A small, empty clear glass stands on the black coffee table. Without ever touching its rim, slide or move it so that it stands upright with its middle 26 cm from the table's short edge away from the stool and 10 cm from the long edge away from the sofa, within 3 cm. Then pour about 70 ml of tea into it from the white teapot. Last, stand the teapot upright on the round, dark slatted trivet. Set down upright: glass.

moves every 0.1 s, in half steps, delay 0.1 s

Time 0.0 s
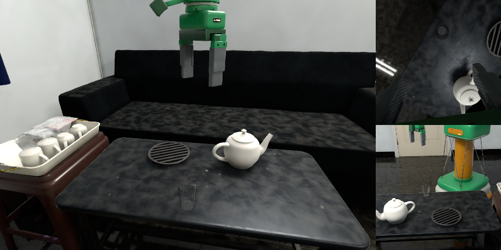C525 R507527362500600500446500584094e480404334

hold
R498508502498496502500
R494520503495488506500
R487544505491472511500
R481568508484456518500
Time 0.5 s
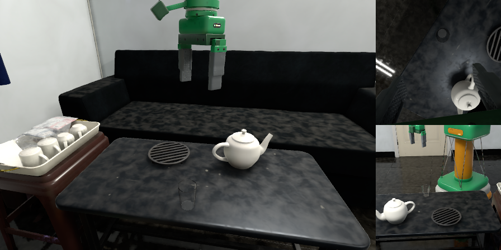C525 R506531363497600497440500580094e481406336

R477582512478448522500
R477586510474446519500
R477586510474446515500
R481586510472446513500
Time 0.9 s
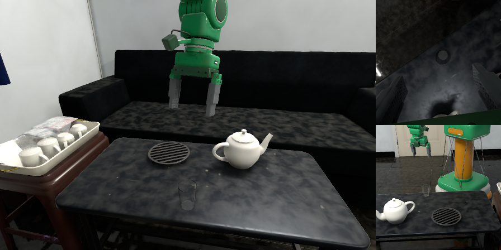C525 R501549365487596476413500550094e486425350

R481586508471446511500
R485582512471448507500
R485582510470448503500
R485584510470446499500
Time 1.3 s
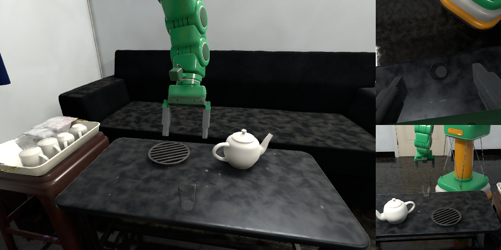C525 R497570367497585448400500506094e477455373

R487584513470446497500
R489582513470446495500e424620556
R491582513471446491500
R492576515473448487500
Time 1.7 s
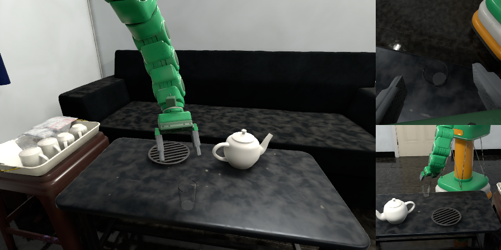C525 R495587370520573434405499470094e465476383

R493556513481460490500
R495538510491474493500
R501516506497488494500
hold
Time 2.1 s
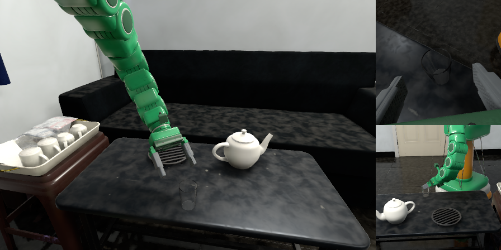C525 R494598372542562434416500446094e452495387

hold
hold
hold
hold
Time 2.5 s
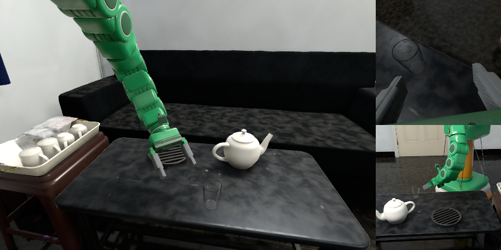C525 R494598372543561434416500446094e451497387

hold
R508500499500496500500
R520500498500490500500
R541500496500484500500
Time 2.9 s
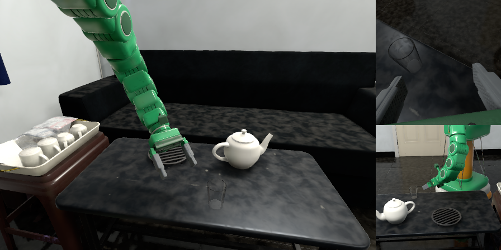C525 R496598372545561435418500443094e451496387

R557500496500478500500
R563500495500476500500
R559500496500476500500
R544500499500482500500
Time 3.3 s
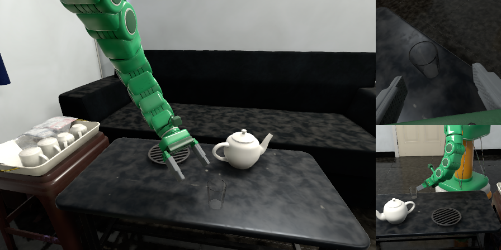C525 R509599371556561444429500429094e456496383

R528498499500488500500
R514498502
hold
hold
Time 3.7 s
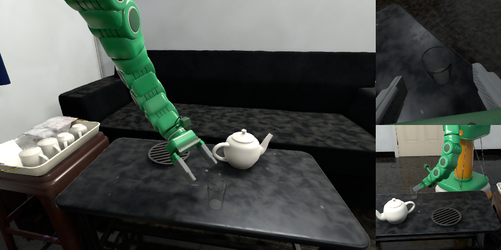C525 R512598371558561447433500426094e457495382

hold
R504506496
R511518491
R520534482
R527546477
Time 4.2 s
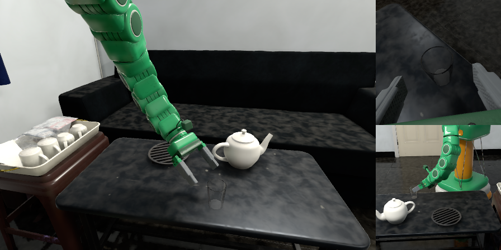C525 R515602369559561447433500426094e460499381

R527552475
R525552475502500500486
R522542478
R518532484
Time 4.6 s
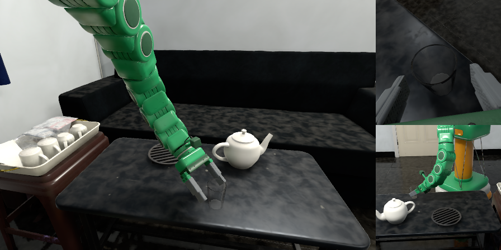C525 R520612364558562447433500426081e465507378

R511524487
R507518491
R505508494
hold
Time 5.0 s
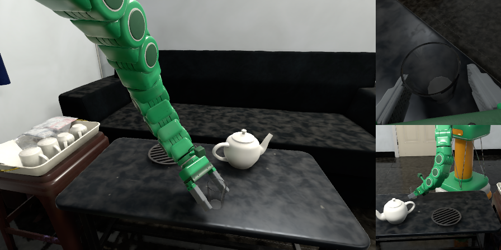C525 R522618362558562447433500426080e468513375

hold
R500500500
R500500500500500500462
hold
hold
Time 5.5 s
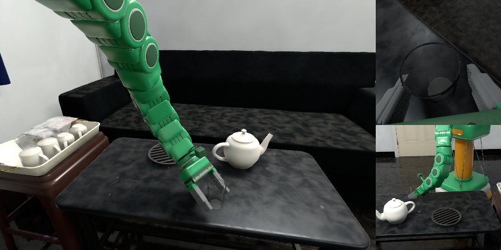C525 R523617362558562447433500426073e468513375

hold
hold
hold
R500498500
R500492500
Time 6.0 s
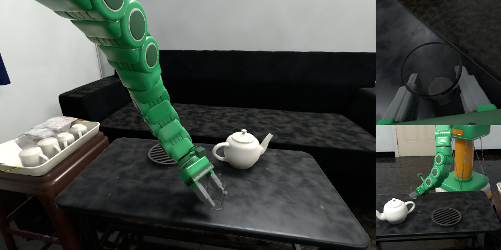C525 R523617362558562447433500426053e468513375

R500486500
R500484500
R498484500
R498490498
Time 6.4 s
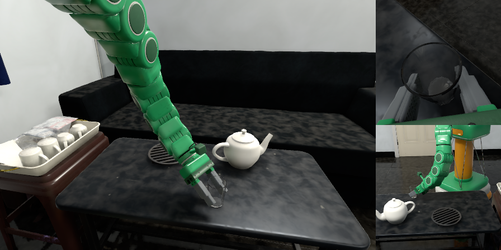C525 R523614362558562447433500426053e468509376

hold
hold
hold
R514498502500496500500
R530498501500492500500
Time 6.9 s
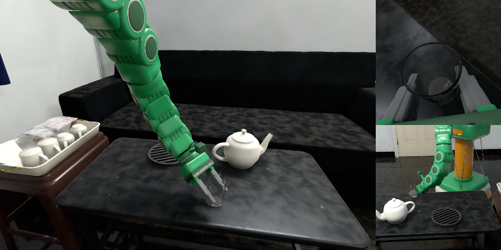C525 R523614362559562448433500426053e468509375

R556500500500488500500
R580500501500484500500
R597500500500480500500
R602498501500476498500
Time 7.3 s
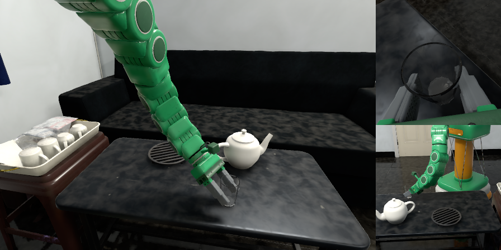C525 R535614362562562452439500421053e474510372

R593498500500478498500
R572500502502482500500
R550506501502488500500
R528512501500494500500
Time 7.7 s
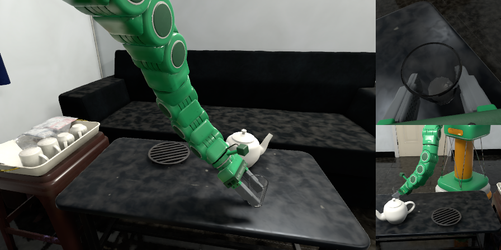C525 R556614362569562463453500412053e487512364

R510514501
R504514502
R502508502
hold
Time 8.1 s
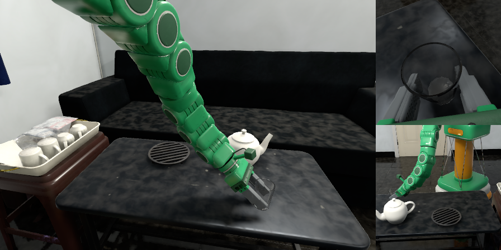C525 R558617362570562464454500411053e488516363

R500500500500498500500
hold
hold
R500500498500500500528
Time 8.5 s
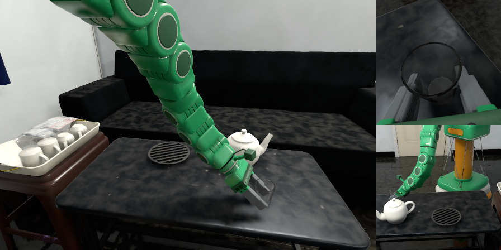C525 R558618362570562464455500411052e488516363

hold
R500500500
hold
hold
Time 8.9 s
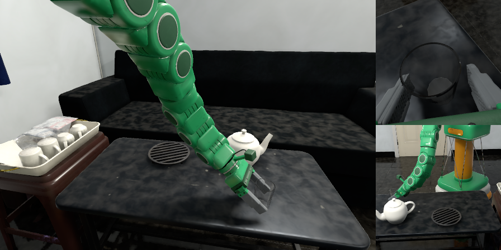C525 R558618362570562464455500411080e488516363

hold
R494490501
R487478505
R479462512
R468448517
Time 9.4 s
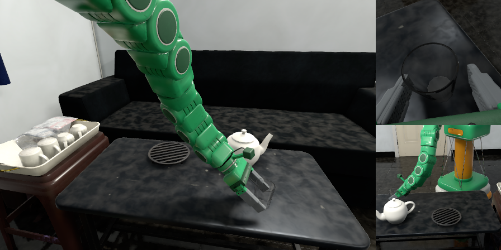C525 R556616362570562465455500411080e487513364

R462442518
R459438524500498502500
R458438538502492504500
R455442545503484508500
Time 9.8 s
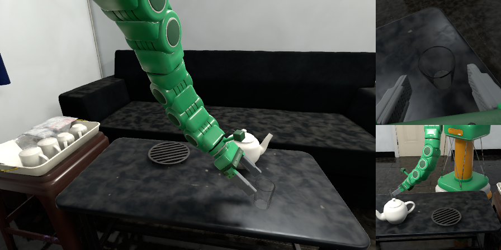C525 R549603367571562466456501410080e481499369

R457444562504476515500
R454454573504468519500
R451462583504462521500
R449474585504460523500
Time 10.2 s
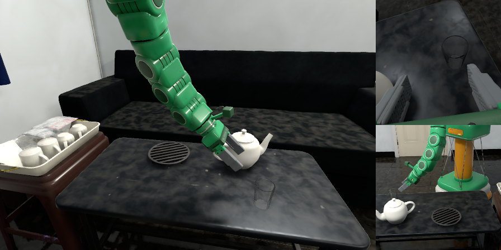C525 R539591380570569481473500404080e472482372

R444488591503456525500
R442506590501456524500
R447516583498460522500
R454520568498466520500
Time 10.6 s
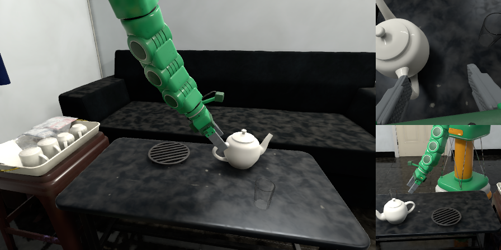C525 R526588402558581505508500400080e468473375

R465518546498476516500
R479510528499484508500
R491506513500492504500
R498502504
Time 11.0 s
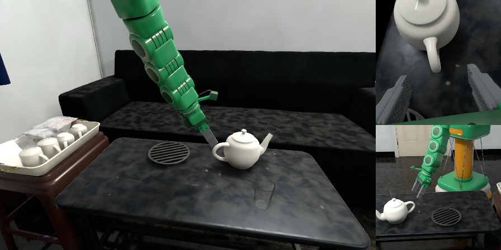C525 R520591411550586511523500403080e468473377

hold
hold
R504510502502500500472
R510524503
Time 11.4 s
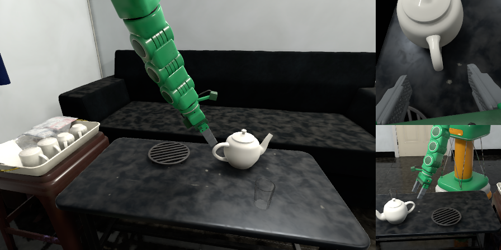C525 R520591412549586512524500403080e468473377

R517540506500500500500
R527552511500502500484
R531560509
R531564507
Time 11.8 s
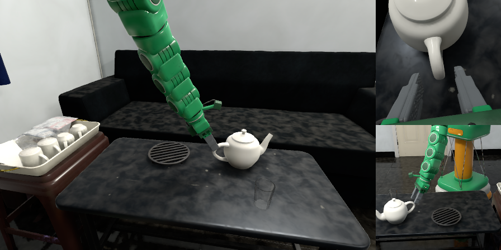C525 R524601413549587511523500403046e472482377

R533556510
R529556507500498500494
R525540509
R518532502
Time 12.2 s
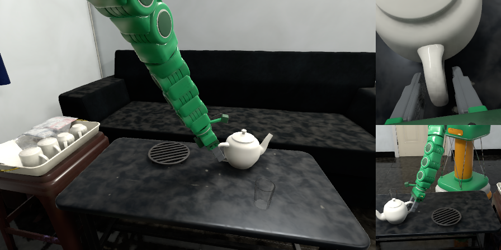C525 R531614415548587511523500403040e477498376

R514522503
R510516503
R504510502
hold
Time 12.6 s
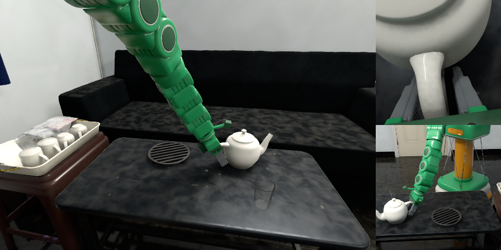C525 R534619415549587512524500403040e479505375

hold
hold
R500500500500500500460
hold
hold
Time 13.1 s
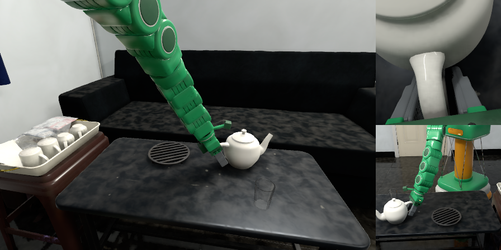C525 R534619415549587512524500403032e479505375

hold
hold
hold
R500498500500500498500
R500496500502500496500
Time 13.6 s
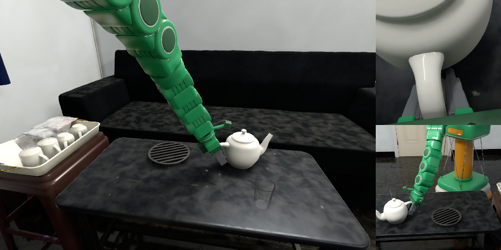C525 R534619415549587512523500403022e479505375

R504494500503500492500
R508490503503502486500e472502515
R510486503504502482500
R508484505504500480500
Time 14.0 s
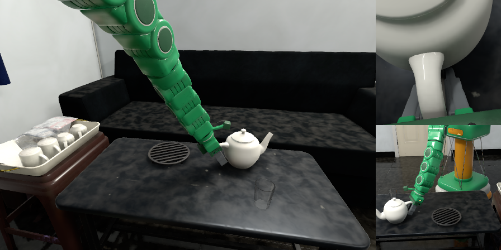C525 R535618415553584513523500403022e476506376

R505482507504500484500
R503476506
R506466505501500492500
R503456506
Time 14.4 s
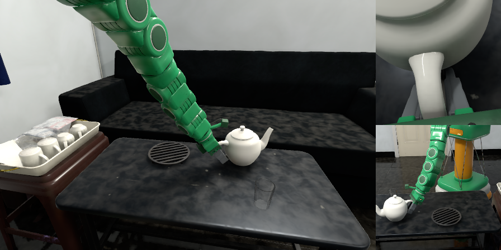C525 R535616415557581514523500403022e473505377

R502454504
R500466502
R502482500
hold
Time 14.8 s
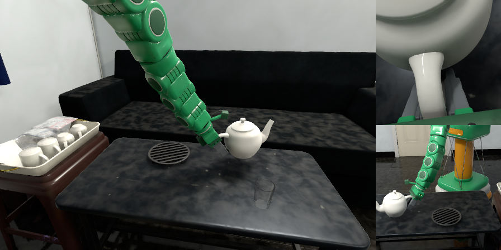C525 R535608415557581514523500403022e473496378

R504492502
R502492504503500492500
R502494504503500490500
hold
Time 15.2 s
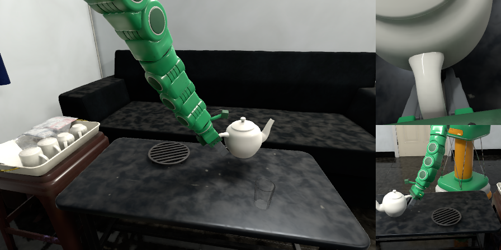C525 R535608415558580515524501403022e473497378

hold
hold
R504494502501500492500
hold
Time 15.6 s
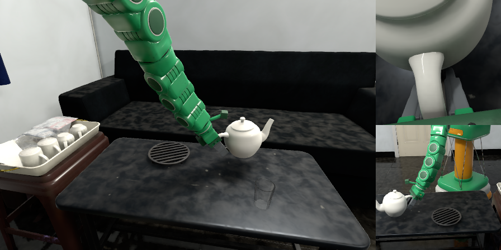C525 R535608415559580515524501403022e473497378

R502494502
hold
hold
hold
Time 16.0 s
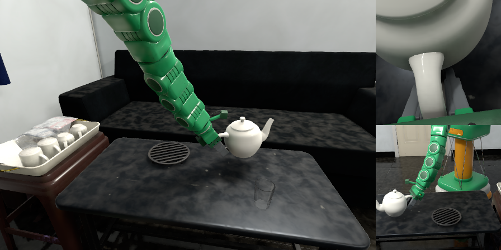C525 R535608415559579515524500403022e472497378

R498492500501504494500
R492490497500508496500
R483488492500514496500
R473486487500518498500
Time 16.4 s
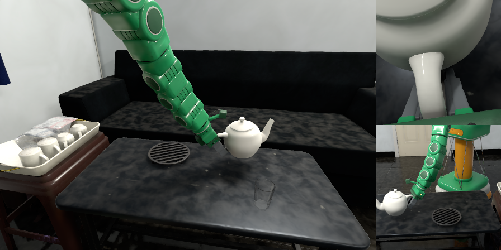C525 R533607413559580510517500401022e471496379

R460484482502524500500
R454482477502530502500
R449482472500534502500
R445484470500534502500
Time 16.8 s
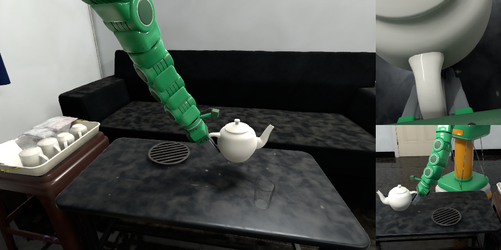C525 R525605409557582499496501400022e466492381

R445486468500532502500
R445484466500534504500
R443484468502534504500
R445482470502532502500
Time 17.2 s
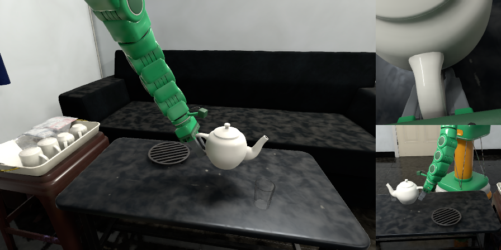C525 R512602402549586485468502405022e460486384

R455480473500528502500
R468480476502522504500
R486478480505514509500
R504476480505508511500
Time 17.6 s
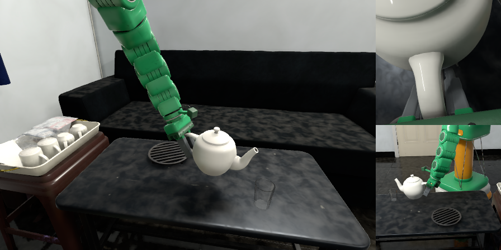C525 R503598396537591481449503414022e460477383

R516474482507502513500
R520472486507500513500
R522470484507500513500
R520474486505500511500
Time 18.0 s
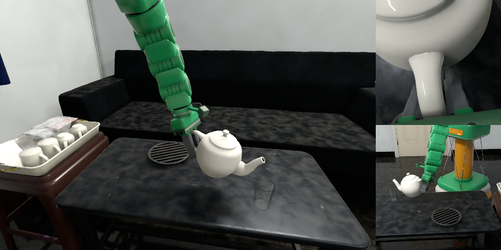C525 R506594393525596487448502415022e468470377

R515478492503500506500
R513482495502500502500
hold
hold
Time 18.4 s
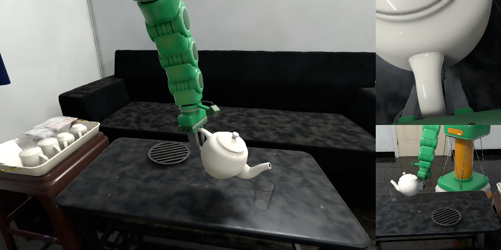C525 R509591392517598492448502415022e477466371

hold
hold
hold
hold
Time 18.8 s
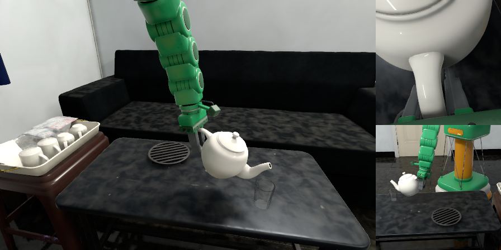C525 R509591392517598492448502415022e477466371

hold
hold
R502492500498500498500
R502490500498500500500
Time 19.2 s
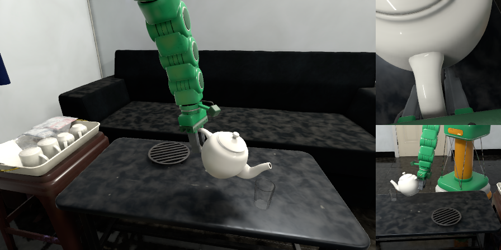C525 R509591392517598492448502415022e477465371

R502486498500500502500
R500482500504498504500
R500480500505500509500
R502480498505500509500
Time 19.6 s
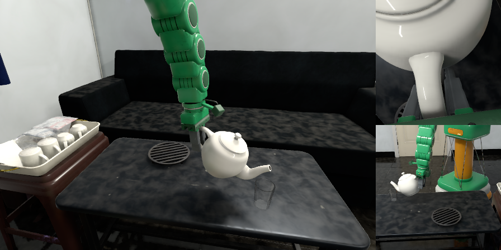C525 R509588392508600497448502415022e482463366

R502480498505500509500
R500478500505500511500
R502480498505500511500
R500480498505498509500
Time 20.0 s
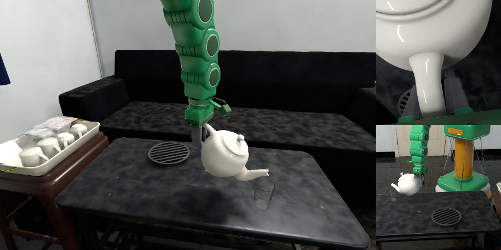C525 R509585392496600505448502415022e488460360

R498482496503500506500
R500482498503500506500
R502486500502500504500
R502488500500500500500
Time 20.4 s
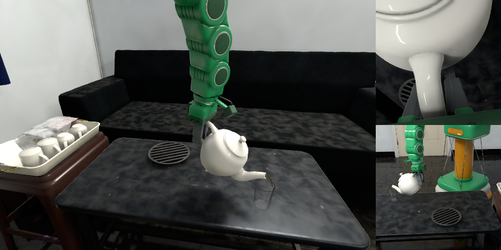C525 R509582392488599510447502415022e491459357

R500492498
hold
hold
hold
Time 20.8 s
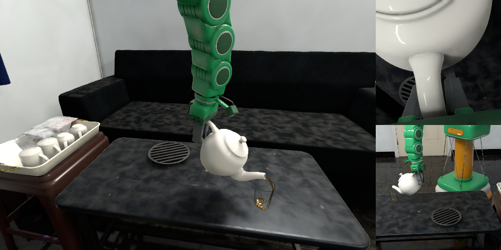C525 R509582392487599510447502415022e492459356

hold
hold
hold
hold
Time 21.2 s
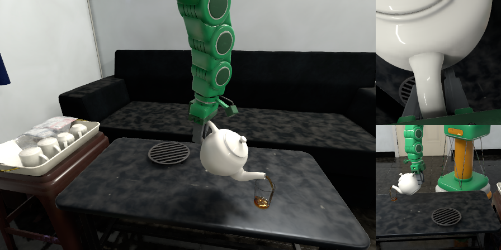C525 R509582392487599510447502415022e492459356

hold
hold
hold
hold
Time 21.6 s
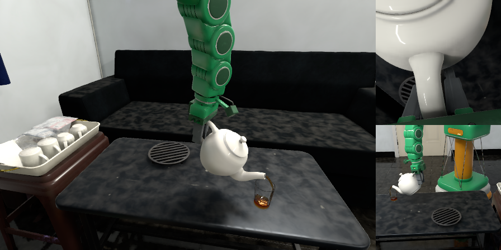C525 R509582392487599510447502415022e492459356

hold
hold
hold
hold
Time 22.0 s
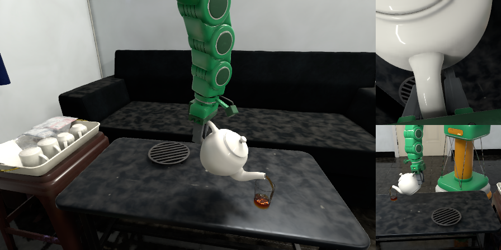C525 R509582392487599510447502415022e492459356

hold
hold
hold
hold
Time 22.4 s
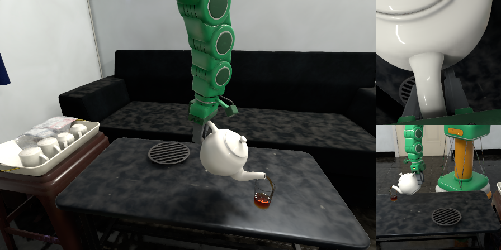C525 R509582392487599510447502415022e492459356

hold
hold
hold
hold
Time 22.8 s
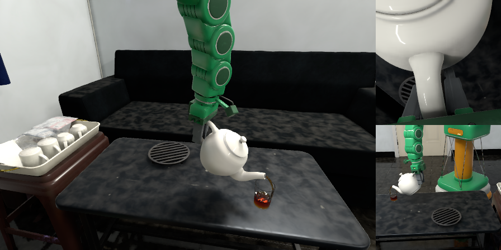C525 R509582392487599510447502415022e492459356

hold
hold
hold
hold
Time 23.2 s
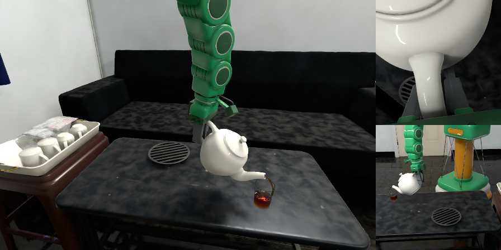C525 R509582392487599510447502415022e492459356

hold
hold
hold
hold
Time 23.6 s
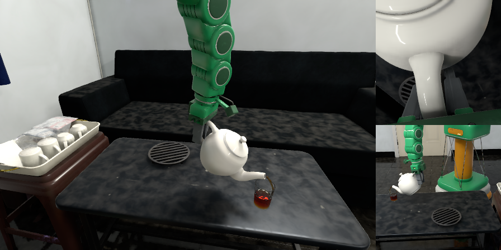C525 R509582392487599510447502415022e492459356

hold
hold
hold
hold
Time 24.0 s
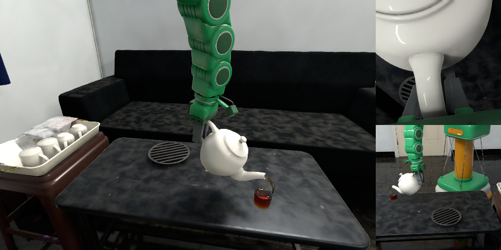C525 R509582392487599510447502415022e492459356

hold
hold
R500500500497500494500
R500508500493500489500
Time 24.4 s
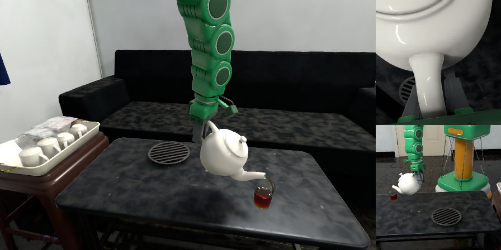C525 R509582392488599510447502415022e492459356

R498518502490500485500
R498528504488500479500
R496536502485500474500
R494538501483500474500
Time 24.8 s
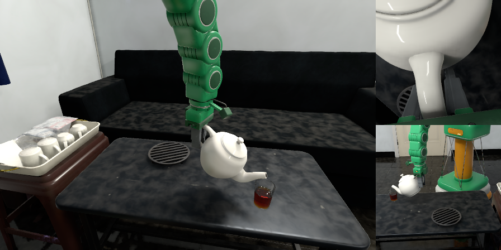C525 R508588392498600504448502415022e488462361

R495538506485502474500
R497536508487502474500
R491526511486500476500
R480516514488500479500
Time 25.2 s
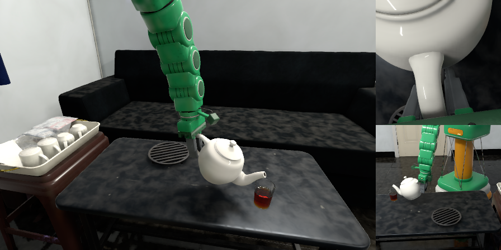C525 R506598393516598492448501415022e475472373

R467506523488498479500
R454502533488496479500
R445502546490488481500
R435504557492478483500
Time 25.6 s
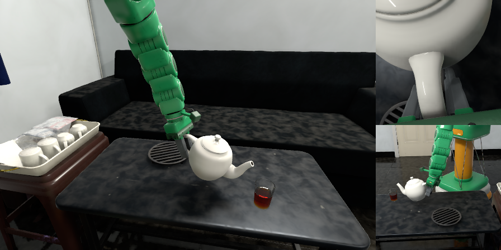C525 R498600399528595486450502414022e464476381

R429504565490474485500
R422506572492472485500
R419508576494470485500e401532538
R422506572496470485500e406532532
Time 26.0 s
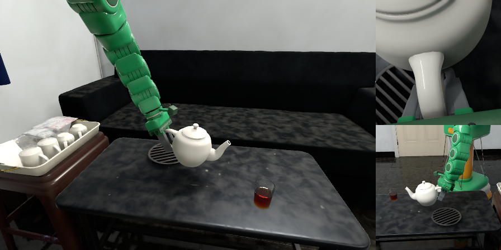C525 R480603416540591489472501404022e439483392

R424504570496470485500e409530526
R432504567498474486500e417530521
R444504556500480486500e432528517
R457504540499484488500e449524511
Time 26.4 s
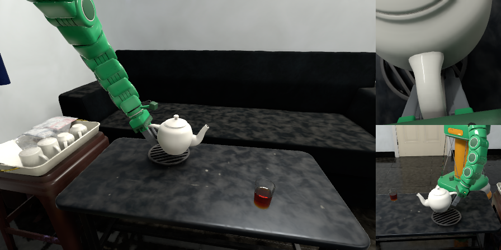C525 R466605429548588496490500400022e426488396

R473510523499490492500e467524507
R484518516501494492500e477528506
R495524508e486534502
R500528502e490536503
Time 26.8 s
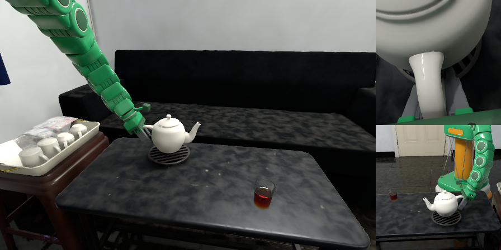C525 R460609434550586499498501400022e419494397

R502522498e492530501
R500514498e492520501
R500502500499500494500e492510503
R500498500e492504503
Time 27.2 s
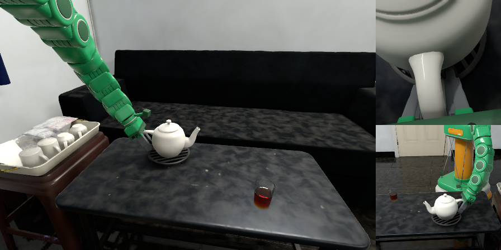C525 R461614434551586499497500400022e419500397

Re494500501
Re494500501
Re494500501
Re494500501
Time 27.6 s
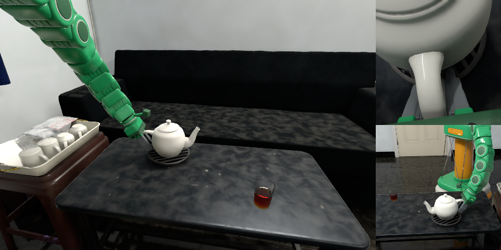C525 R461614434551586499498500400022e418501397

R498496500
hold
hold
hold
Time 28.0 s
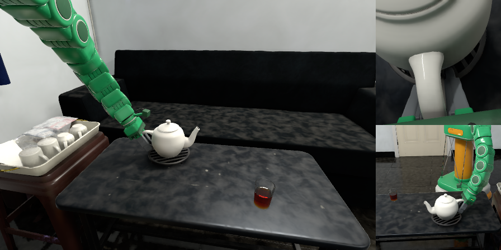C525 R460614434551586499498500400022e418501397

hold
hold
hold
hold
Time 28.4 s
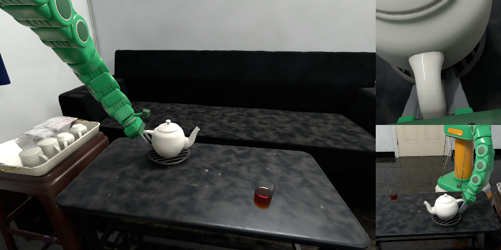C525 R460614434551586499498500400022e418501397

R498496500500500496525
R500500500500500500500
hold
hold
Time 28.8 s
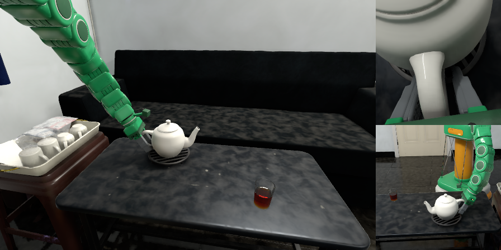C525 R460614434550586499498500400046e418500397

hold
R498492500
R494482501
R486468500
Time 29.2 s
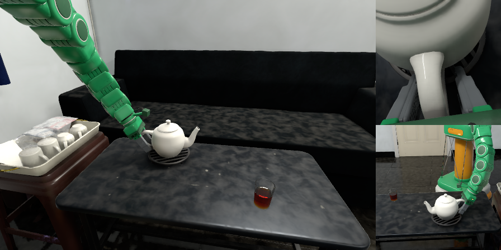C525 R460612434551586499498500400047e418499397

R478450500
R474438499
R476430501
R480438500
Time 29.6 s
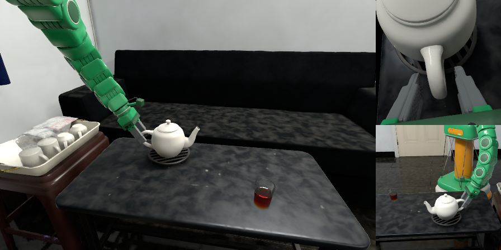C525 R455601434551586499498500400047e414489397

R486460498
R494476501
R498490502
hold
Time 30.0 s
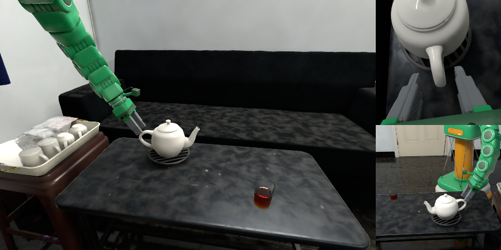C525 R452594434551586499498500400047e412480397

hold
hold
hold
hold
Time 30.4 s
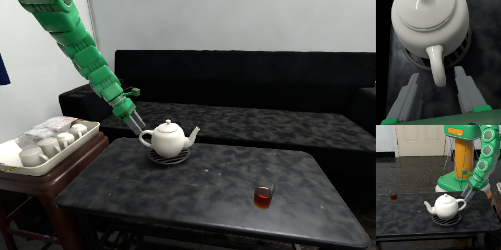C525 R452594434551586499498500400047e412480397

hold
hold
hold
hold
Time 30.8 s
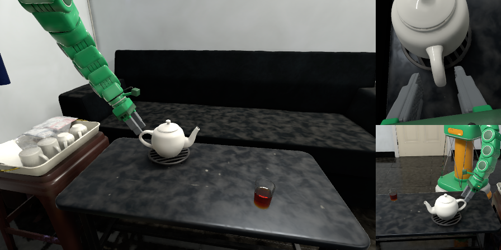C525 R452594434551586499498500400047e412480397

hold
hold
hold
hold
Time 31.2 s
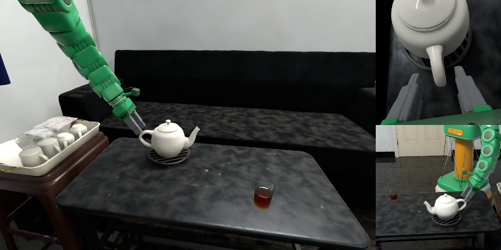C525 R452594434551586499498500400047e412480397

hold
hold
hold
hold
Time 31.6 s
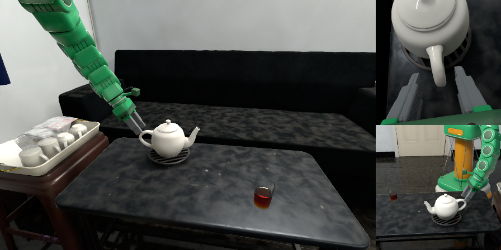C525 R452594434551586499498500400047e412480397

done
